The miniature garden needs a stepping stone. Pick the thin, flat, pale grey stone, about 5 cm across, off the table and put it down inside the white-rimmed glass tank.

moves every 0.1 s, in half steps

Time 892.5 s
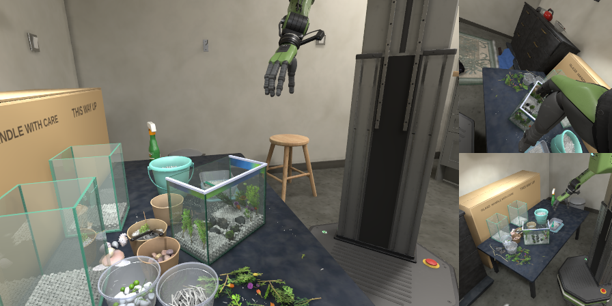C516 R541509452500600500444500417096t515488623i521606624m504606625r487607622e573423533

hold
Rm500498500
Ri498500500m500481499r500489501
Ri496500500m500456485r500458494
Ri495500500m502445462r502437467
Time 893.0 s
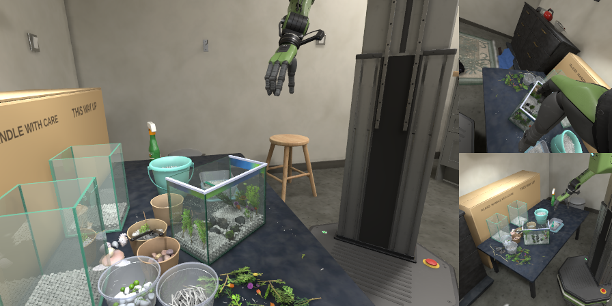C516 R541509452500600500444500417086t515488623i518605624m504573618r487578620e573423533

Rm502459456r503449447
Ri498500500m502482469r502477457
Rr501496479
Rm500499493r500499493
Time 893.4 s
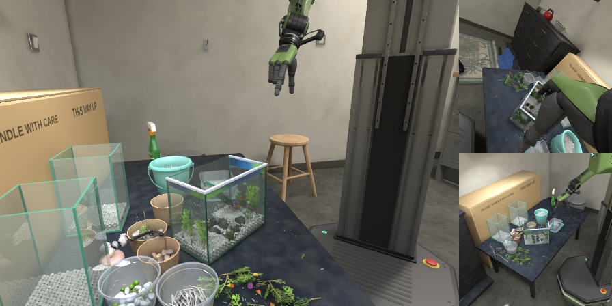C516 R541509452500600500444500417072t515488623i516605624m506544579r490540571e573423533

Rt500501500i500499500r500500495
R489498496500504500500t500509501i500491501
R469496490500508500500t500513501i500488501r500501498
R444492482502516500500t500515501i500485501
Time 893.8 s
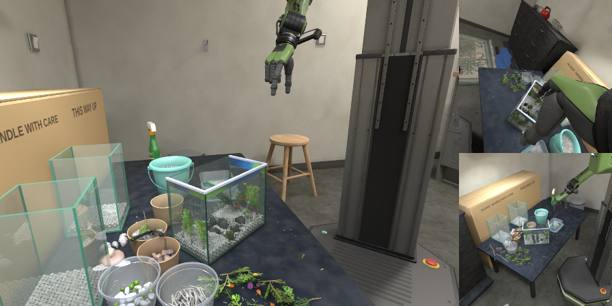C516 R537508451500600500441500420056t515498624i516595625m506543575r490540566e570423532

R425488476502522500500t500513500i500486500
R413486474500526502500t500503500i500497500
R408484473499530504500t500513500i500488500m500500498r500500499
R406482472499530506500t500505500i500497500m500500499r501500500
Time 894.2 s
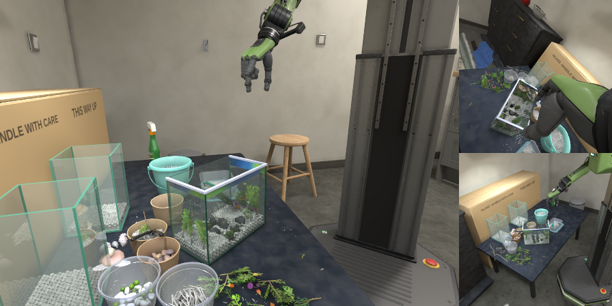C516 R518505446499600500425499434037t515510625i516582626m506544574r490540566e558426527

R406482472498530508500t500512500i500488500m500500499r500500499
R405482474496532507500t500499500i500502500m500500501r500500501
R405480474496534507500
R405478476496532507500
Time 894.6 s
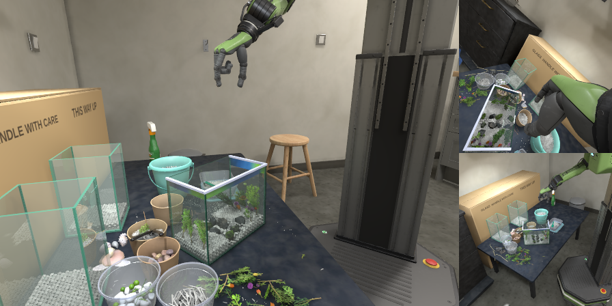C516 R498501440493600499412494454035t515512625i516581625m506543574r490540566e549430519

R405476476496532507500
R404474478494532507500
R404474480494532507500
R404472482494532507500
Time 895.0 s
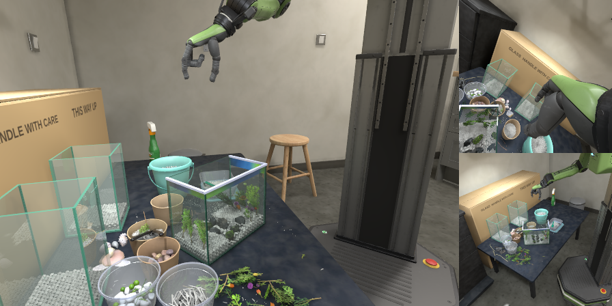C516 R477496435488599497404487477036t515511625i516582625m506543574r490540566e542434509

R406472483493534505500
R406470483493534505500
R406470483493532505500
R405468485491532502500
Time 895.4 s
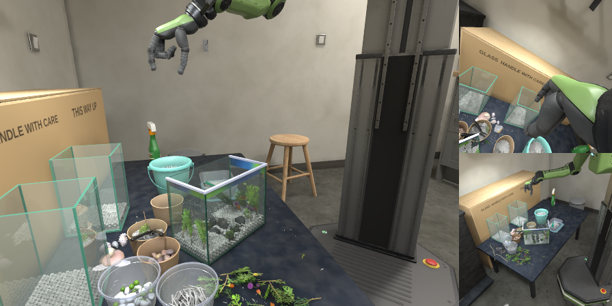C516 R457491431484599495401484503036t515511625i516582625m506544574r490540566e534438495

R405468487491532502500
R408468489490530500500
R416468491490528500500
R432472494492524498500
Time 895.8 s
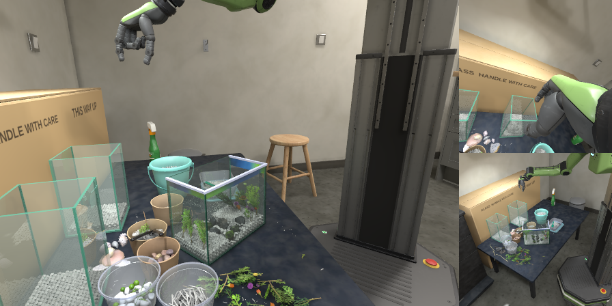C516 R438484428483598491404486526036t515511625i516582625m506544574r490540566e525436478

R449478498494518499500
R471486500496510499500
hold
R500496502
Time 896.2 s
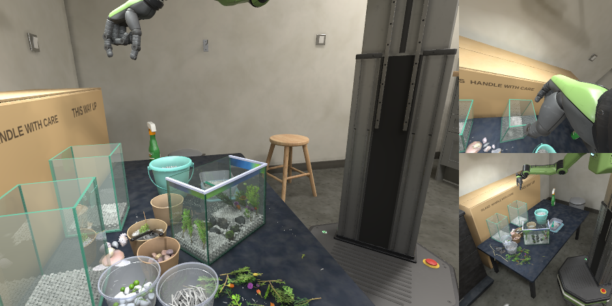C516 R432482427484598490406488532036t515511625i516582625m506544574r490540566e521433472

hold
hold
R500502500
R500506500e502508502
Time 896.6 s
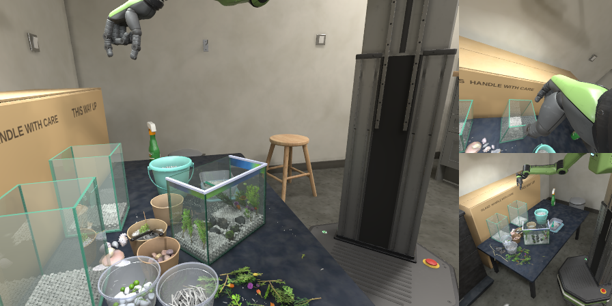C516 R432482427484598490406488532036t515511625i516582625m506544574r490540566e521433472

R502514498e500514502
R502520500e500522500
R500526500e500526500
R500532498e500534500
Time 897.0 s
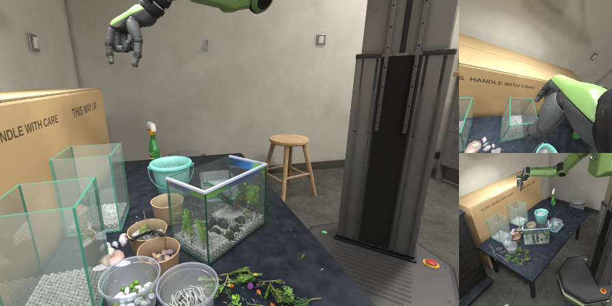C516 R432487427484598490406488532036t515511625i516582625m506544574r490540566e521438472

R500538498e500540500
R500544498e500542500
R500548500e500544498
R500554500e502546498
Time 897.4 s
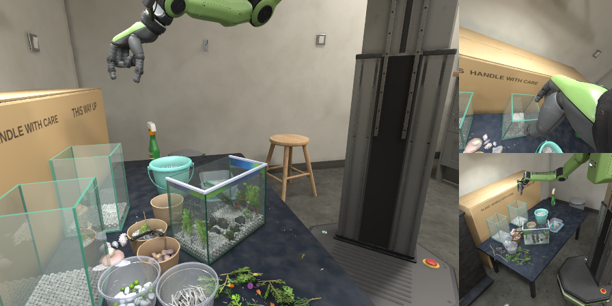C516 R432498427484598490406488532036t515511625i516582625m506544574r490540566e521447472

R500550498e500544498
R500546498e500544500
R500544500e500544500
R500544500e500544500
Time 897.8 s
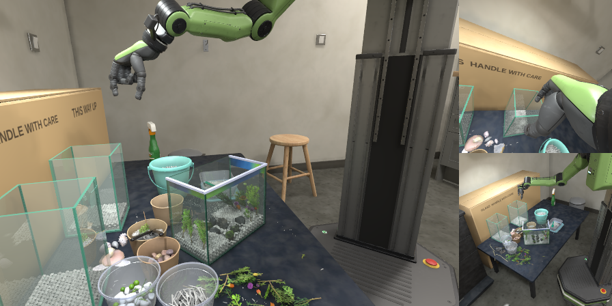C516 R432508427484598490406488532036t515511625i516582625m506544574r490540566e521457472

R500546500e500544500
R500546500e500544500
R500546498e502544500
R500544498e502544500
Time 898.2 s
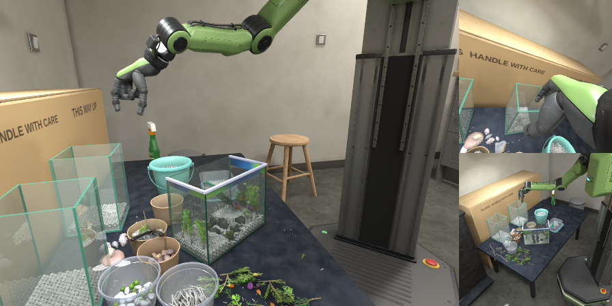C516 R432517427484598490406488532036t515511625i516582625m506544574r490540566e521467472

R500544498e500544500
R500546500e502544500
R500546500e502544500
R502544500e502544502
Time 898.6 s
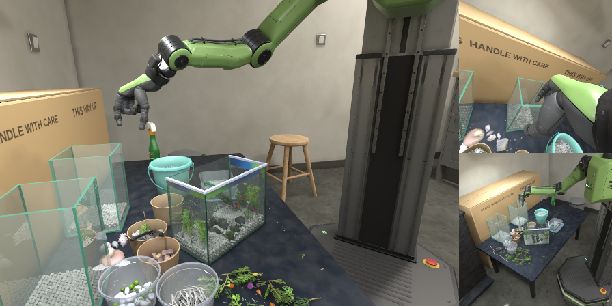C516 R432528427484598489406488532036t515511625i516582625m506544574r490540566e521477472

R502544498e502544502
R500544498e500544500
R500546498e500544500
R500546500e500544500
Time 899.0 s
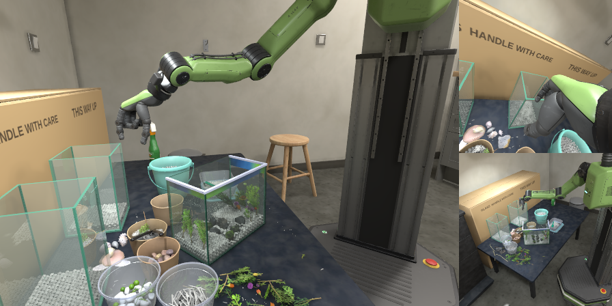C516 R432538427484598489406488532036t515511625i516582625m506544574r490540566e521487472

R500546500e500544500
R500546500e500544500
R500546500e500544500
R500544498e500544500
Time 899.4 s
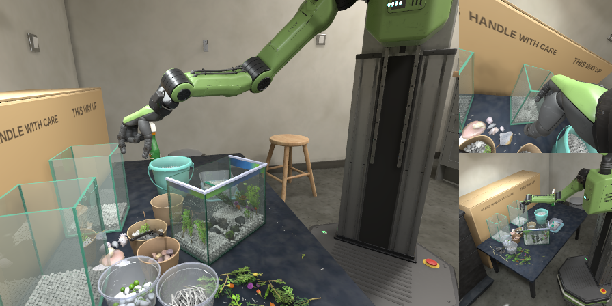C516 R432549427484598490406488532036t515511625i516582625m506544574r490540566e521497472

R500542498e500544500
R500544498e500544500
R500544500e500544500
R500544500e500544500
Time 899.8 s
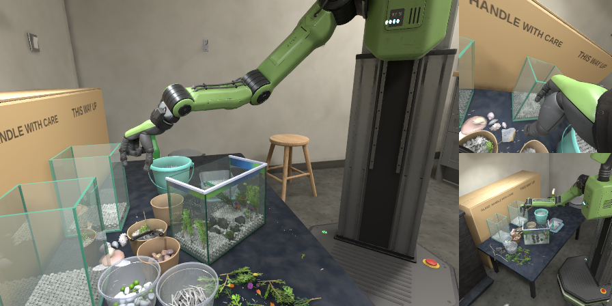C516 R432558427484598490406488532036t515511625i516582625m506544574r490540566e521507472

R500546500e500544500
R500546500e500544500
R500546500e502544500
R500544498e500544500
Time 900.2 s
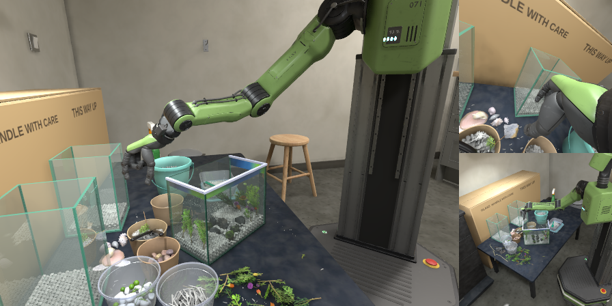C516 R432568427484598490406488532036t515511625i516582625m506544574r490540566e521517472

R500544498e500544500
R500542498e500544502
R502538500e500544502
R500532500e499540504
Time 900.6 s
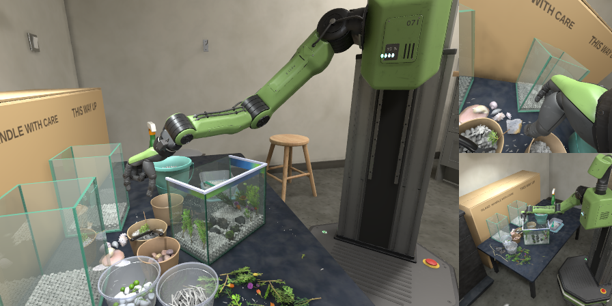C516 R432577427484598490406488532036t515511625i516582625m506544574r490540566e521527472

R500524500e500530502
R500516500e500518502
R500512500e500510500
hold
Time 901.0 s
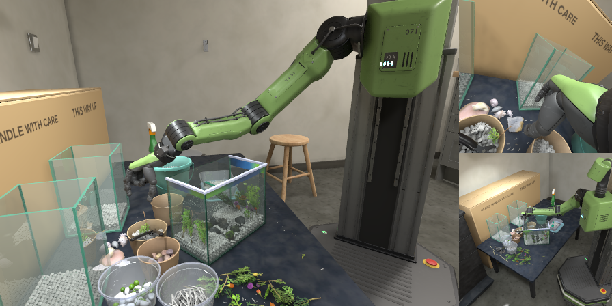C516 R432581427484598490406488532036t515511625i516582625m506544574r490540566e521532472

hold
hold
R496518501498500498500
R489536502499500494500
R485550501500500492500
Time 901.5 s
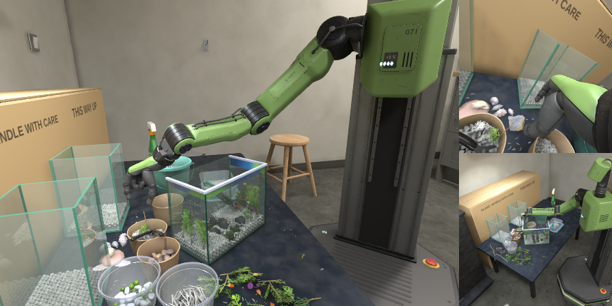C516 R431584427486598490406490532036t515511625i516582625m506544574r490540566e521532469

R485556501500500492500
R488556500500498492500
R489550496498498491500
R493542494497498493500
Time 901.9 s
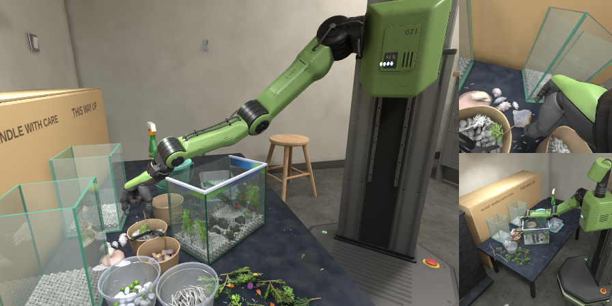C516 R428596427493599489405497531036t515511625i516582625m506544574r490540566e519530459

R497536493496496497500
R499528496496496499500
R501524496496498501500
R500520498496500501500
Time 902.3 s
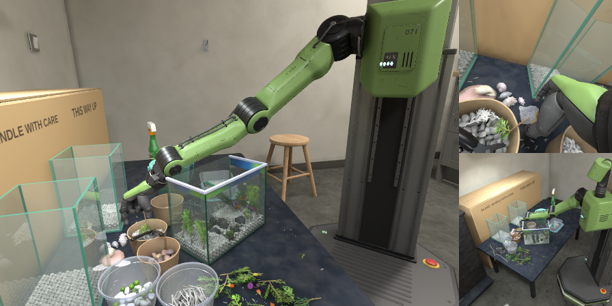C516 R428603425494599485404499529036t515511625i516582625m506544574r490540566e517527453

R502516500496500501500
R500512502496500501500
R500510502
R500504500498500502500
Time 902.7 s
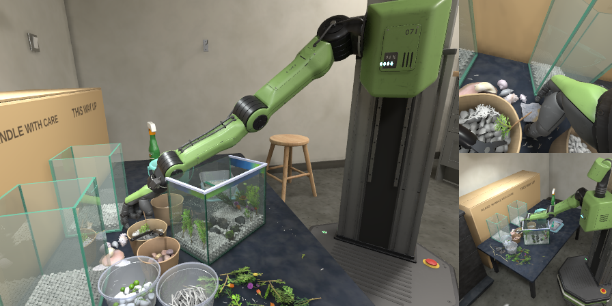C516 R428606425494598483404499529036t515511625i516582625m506544574r490540566e516526451

hold
hold
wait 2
Rt500504500i500496500
Rt500502500
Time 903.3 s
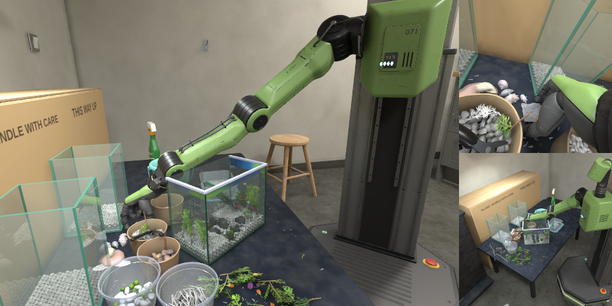C516 R428606425493598482404499529036t515511624i516581625m506544574r490540566e517526451

Rt500507500i500494500m500500499r500500499
Rt501516498i501487498m500500497r500500497
Rt502524496i502480496
Rt501522496i501481496m500500497r500500497
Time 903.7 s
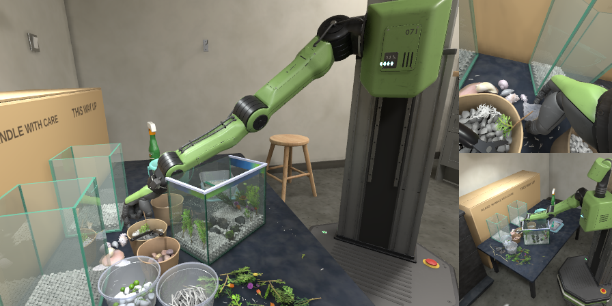C516 R428606425494598482404499529024t516519624i516573625m506544572r490540564e517526451

Rt501521496i502481496m501500497r500500497
Rm501500497r500500497
Rt501522495i502480495m500500497r500500497
Rm500500497r500500497
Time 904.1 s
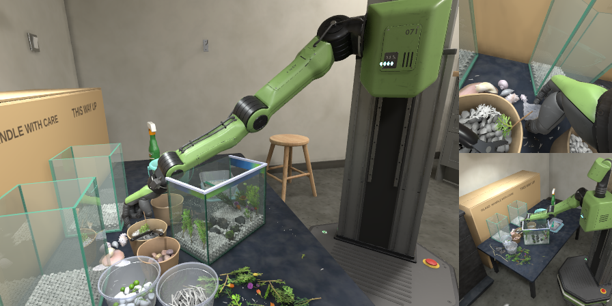C516 R428606425493598482404499529023t516520624i516572625m507544569r490540561e517526451

Rm500500497
Rt500521495i502481495m500500497r500501497
Rt500520496i502482496m500500497
Rt500519496i502483496m500501498
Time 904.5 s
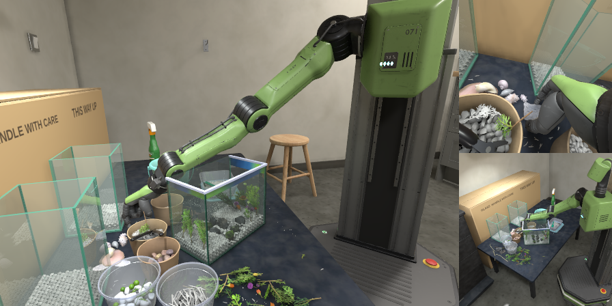C516 R428606425493598482404499529023t516520624i515572625m506544565r490541557e517526451

Rm500501498r500501499
R500500502t500517497i502485497m500501499
R500492502t499516497i502486497r500502499e500492500
R500482500t499515497e500480500
R500472500t500514497i502487497e500472500
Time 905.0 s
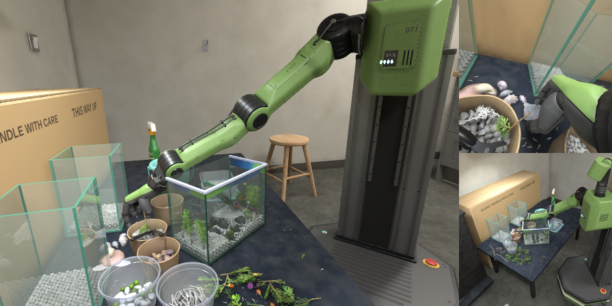C516 R428605425493598482404499529024t515520624i515573625m506545563r490543556e517524451

R502464498t501513498i502488498e500464500
R500454500e502460502
R500448500i501487497e504462509
R502444500e505466513
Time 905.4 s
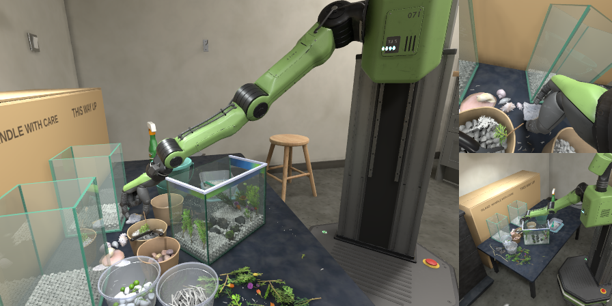C516 R428595425493598482404498529024t515520624i516573625m506545563r490543556e517516452

R502448500e503462507
R500452500e500458502
R500454500e498454498
R500452500e500458502
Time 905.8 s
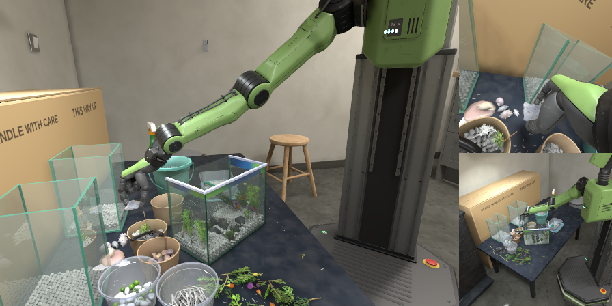C516 R428584425493598483404498529024t515520625i515572625m506545563r490543556e517507453

R502452500e500458502
R502454502e500456500
R500456500e498454498
R500456500e498454498
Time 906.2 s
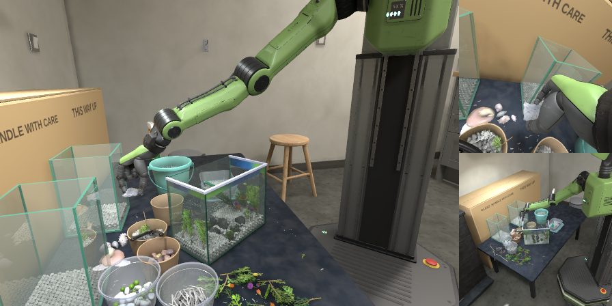C516 R428574425493598483404498529024t515520625i515572625m506545563r490543556e517497453

R500454500e500456500
R502454500e500456500
R502452500e500456502
R500452500e500458502
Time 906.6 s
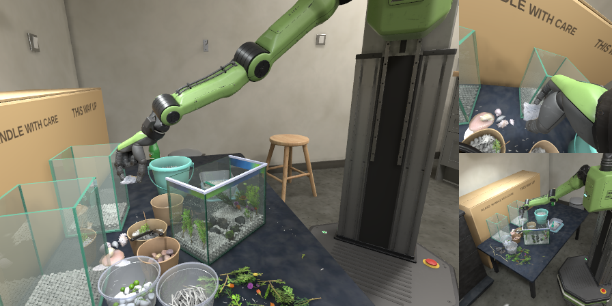C516 R428564425493598483404498529024t515520625i515572625m506545563r490543556e518487453

R500452502e500456500
R500456502e498456500
R502456500e500456498
R500454498e500456500
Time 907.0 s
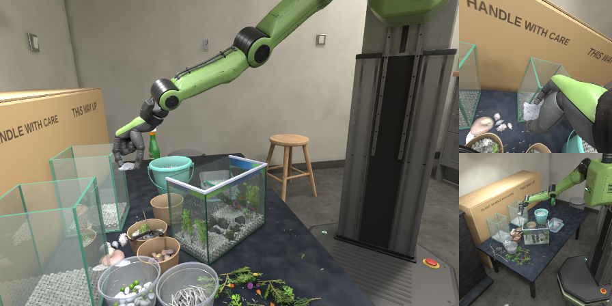C516 R428554425493598483404498529024t515520625i515572625m506545563r490543556e517477453

R500454500e500456500
R500458500i501488498e497452493
R502466500e493446484
R500476500e494462489
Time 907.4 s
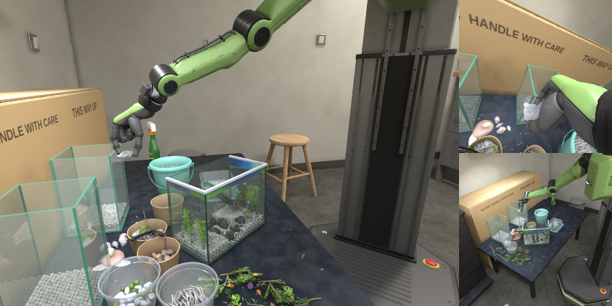C516 R428546425493598482404499529024t515520625i515573625m506545563r490543556e517466451

R500488500t500512498i502489498e498484498
R500496500t500510498i502491498
Rt500509498
hold
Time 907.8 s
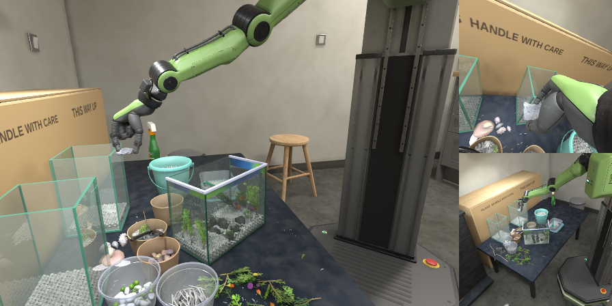C516 R428544425493598482404499529024t515520624i515573625m506545563r490543556e517464451

Rt500513498i501487498
Rt501520496i502481496
R502500498t501522495i502480495
R514502493502496498500
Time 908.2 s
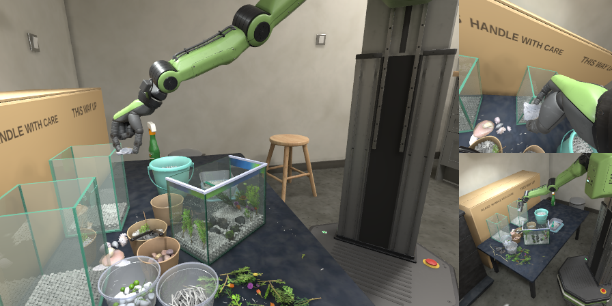C516 R429544425493598482404499529023t514520624i515572625m506545563r490543556e517464452

R530508484507492497500t501518496i502483496
R546510477507490495500t501516497i502485497
R561512472509486494500t501514497i502487497
R576512469509482494500t501513498i501488498
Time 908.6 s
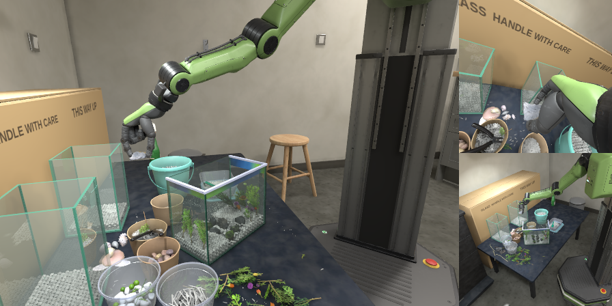C516 R440547420498599489402501520024t514520624i516573625m506545563r490543556e523472457

R586512467509482494500
R595510466508480491500
R597510467508478491500t501511498i501489498
R597512467506478491500t501510498i501490498
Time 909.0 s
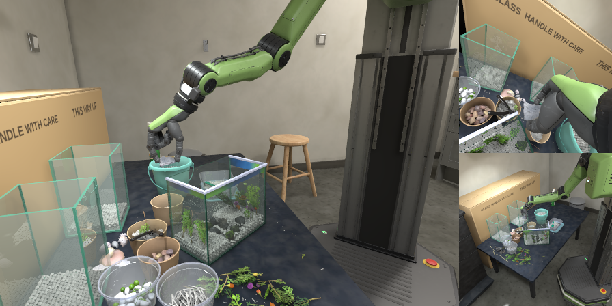C516 R461549414505600495400506505024t514520624i515573625m506545563r490543556e534481465

R596520469506478489500t500509499i501491499
R591536474506478489500t500508499
R581552482504478489500
R567564491504480489500t500507499i501492499m500500501r500499501
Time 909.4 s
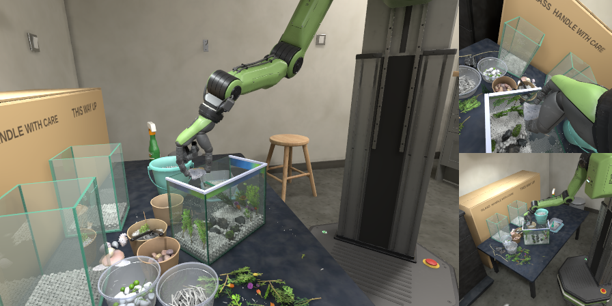C516 R480557410514599501402514488024t514520625i515573626m506545563r490543556e544487467

R553570499504484491500t501506499i501494499m500500502r500499502
R542574506504486491500t501505499i501496499m500499503r500499503
R534574515506486493500t500504499m500499504r500499503
R529574518505488495500t500505499i501495499m500499504r500499503
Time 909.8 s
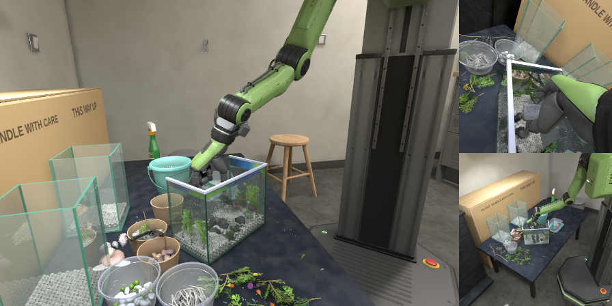C516 R488574413519598507404520478024t515519624i516574625m506544567r490542559e549489464

R526572524505488495500t500509498i501490498m500500502
R521568525505490497500t500515497i501484497m500500499r499500500
R517560526505492497500t501522495i502478494m500501498r500501498
R513550525504492499500t502522495m500500497
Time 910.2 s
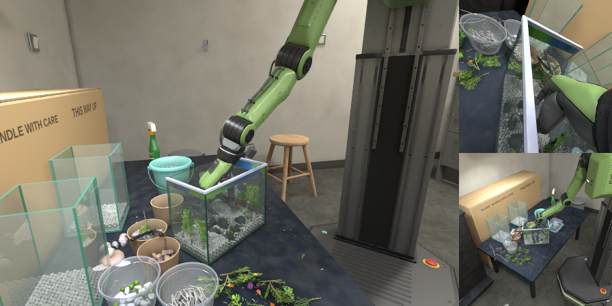C516 R493588419521597512407524472023t514520624i515572625m506544566r490542559e548488458

R510538520502494498500t502521495i503481495m500500497r500501497
R509526516502496498500t501519496i502483496m500500497
R508518512t502517497i502484497m500501498
R504514509500498500500t501516497i501485497
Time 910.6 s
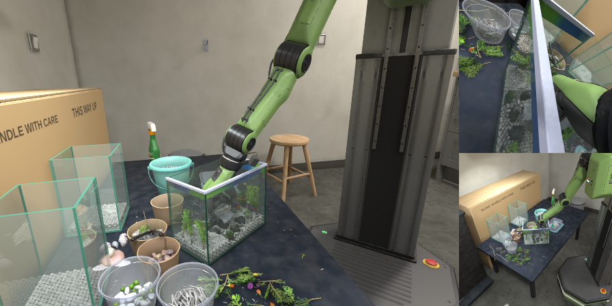C516 R495594422522597514408525470023t515521624i515573625m506545563r490543556e547487454

R505510507500498500500t501515497i501486497r500500499
R503508505t501512498i501488498
R503506505t500510498i501490498
R502504502500498500500t500508499i501491499
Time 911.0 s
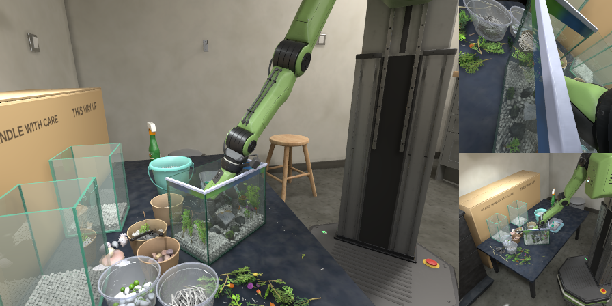C516 R496596423522597514408525469024t515520624i515573626m506545563r490543556e546486452

R504504503t500507499i501492499
R502502502i501493499m500500501r500500501
Rt500506499i501494499r500500502
Rm500499502r500499502
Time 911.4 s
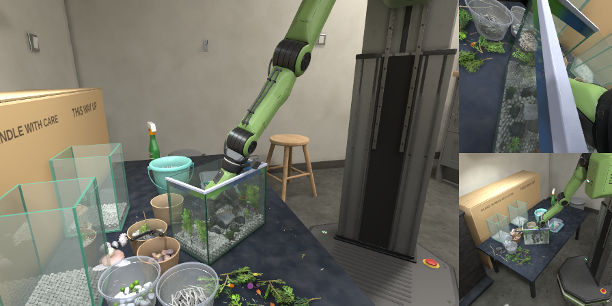C516 R496596423521597514408525468024t515520624i515573626m506545564r490543557e545486451

Rt500507499m500499502r500499502
Rt500510498i501490498
Rt501509499i501491499m500501500r500501500
Rt500503500i500497500m500500499r500500499
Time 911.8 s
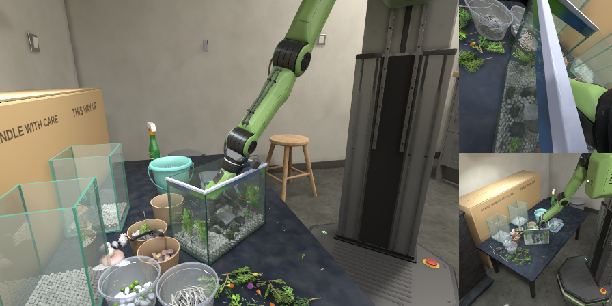C516 R496596423521597514408525468024t515520624i515573626m506545565r490542558e545486451

Rt500499500i500501500
Rt500498500i500503500
Rt500497500i500504500
Rt500496500i500505500m500500501r500500501
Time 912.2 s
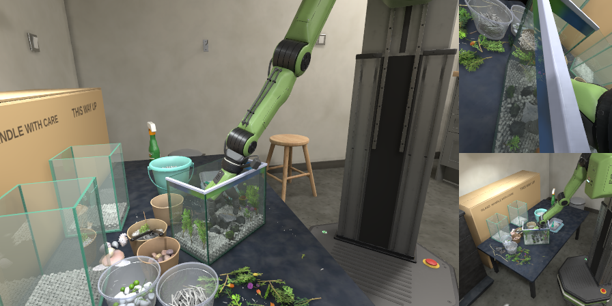C516 R496596424522597514409525468028t515517625i515577626m506544564r490542557e545486451

Rt500495500i500505500m500500505r500499504
Rm500500506r500499505
Rm500500506r500499506
Rm500500505r500499505
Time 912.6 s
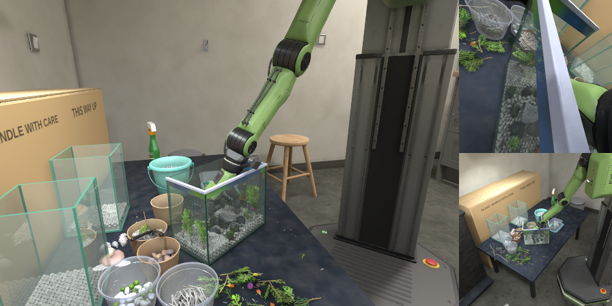C516 R496596424522597514409525468034t514513625i515581626m506544571r490541563e545486451

hold
R500496500m500500502
R498492498
R498492500502500500500
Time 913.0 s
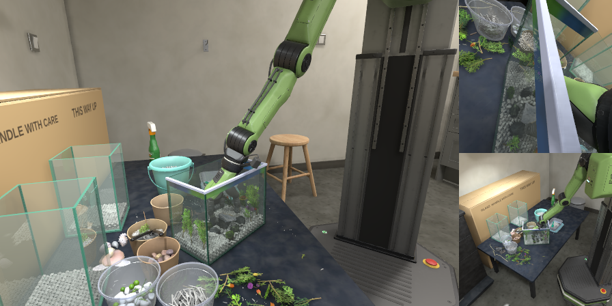C516 R496595423521597514408525468034t514513625i515581626m506544574r490540566e546487453

R498488498
R498486498
R498480498502500500500
R499468496
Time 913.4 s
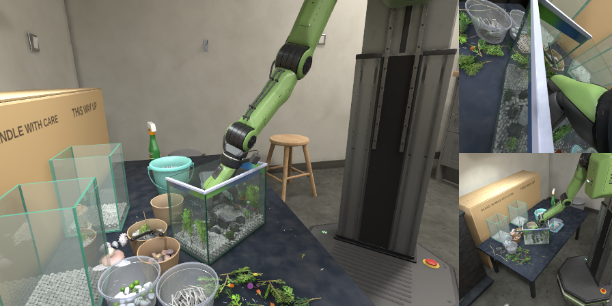C516 R495591423521596516408525469034t514513625i515581626m506544574r490540566e548488457

R501458496502500500500
R501446496502500502500
R500436498502502502500
R500426500504502503500
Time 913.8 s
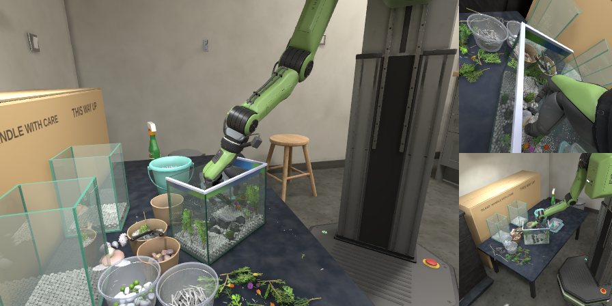C516 R495578423519597517408524470034t514513625i515581626m506544574r490540566e553490468

R502416498503500505500
R502408498503502507500
R504402501503502507500
R504400501503502507500
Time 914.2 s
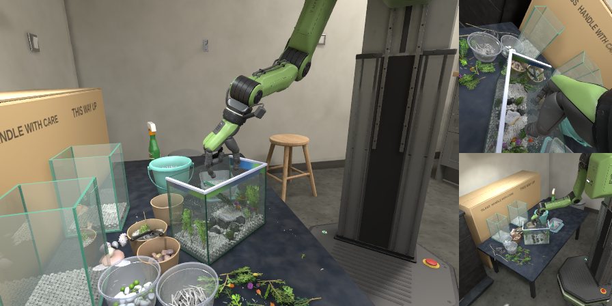C516 R495558423515597519406520471034t514513625i515581626m506544574r490540566e554489479

R504402503505502507500
R504420501503502505500
R504442501503502505500
R500468500
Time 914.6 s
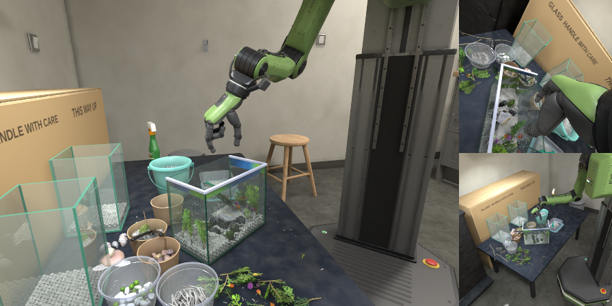C516 R496542424511597520405517473034t514513625i515581626m506544574r490540566e552487485

hold
hold
hold
hold
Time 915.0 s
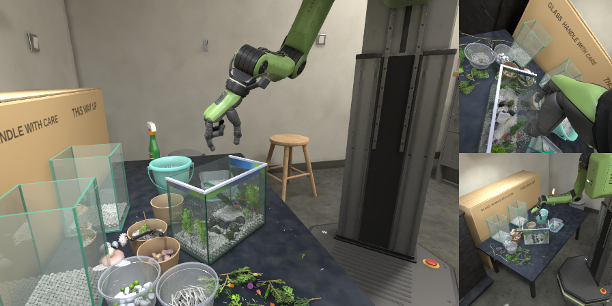C516 R496542424511597521405517473034t514513625i515581626m506544574r490540566e552487485

hold
hold
hold
hold
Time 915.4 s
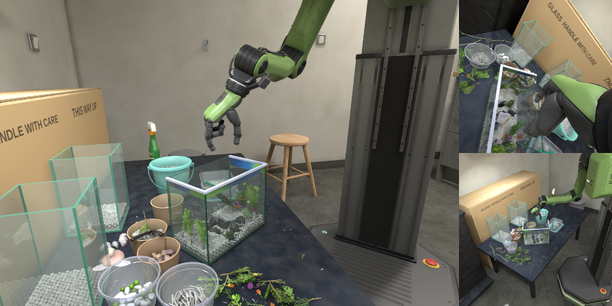C516 R496542424511597521405517473034t514513625i515581626m506544574r490540566e552487484

hold
hold
hold
hold
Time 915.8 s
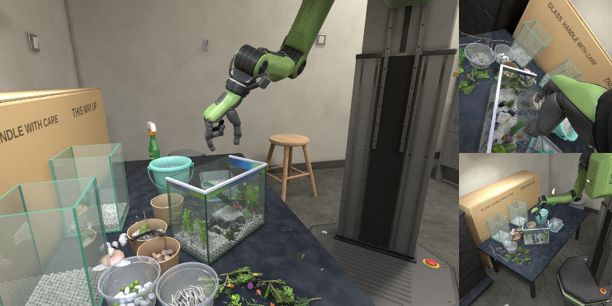C516 R496542424511597521405517473034t514513625i515581626m506544574r490540566e552487484

hold
hold
hold
hold
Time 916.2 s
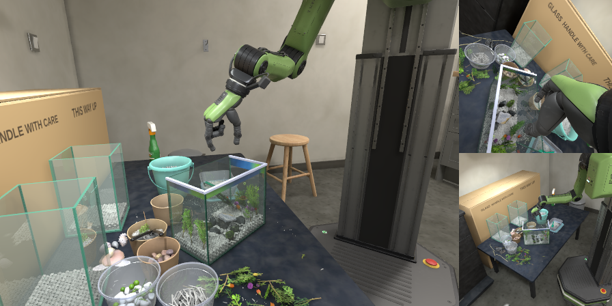C516 R496542424511597521405517473034t514513625i515581626m506544574r490540566e552487484

hold
hold
hold
hold
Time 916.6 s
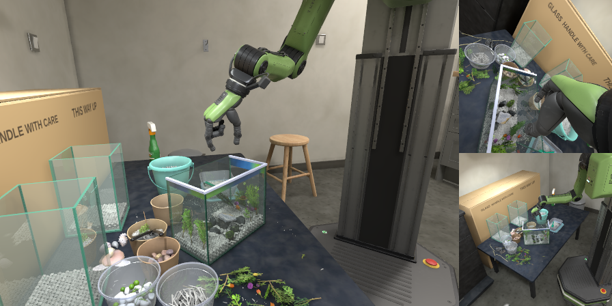C516 R496542424511597521405517473034t514513625i515581626m506544574r490540566e552487484

hold
hold
hold
hold
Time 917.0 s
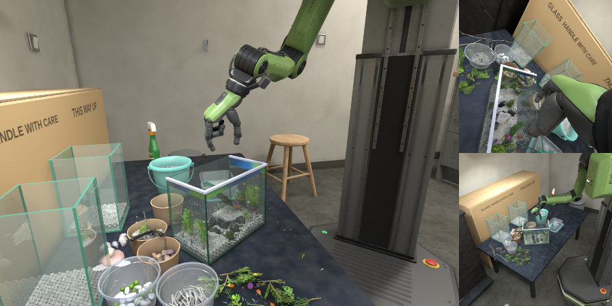C516 R496542424511597521405517473034t514513625i515581626m506544574r490540566e552487485

done
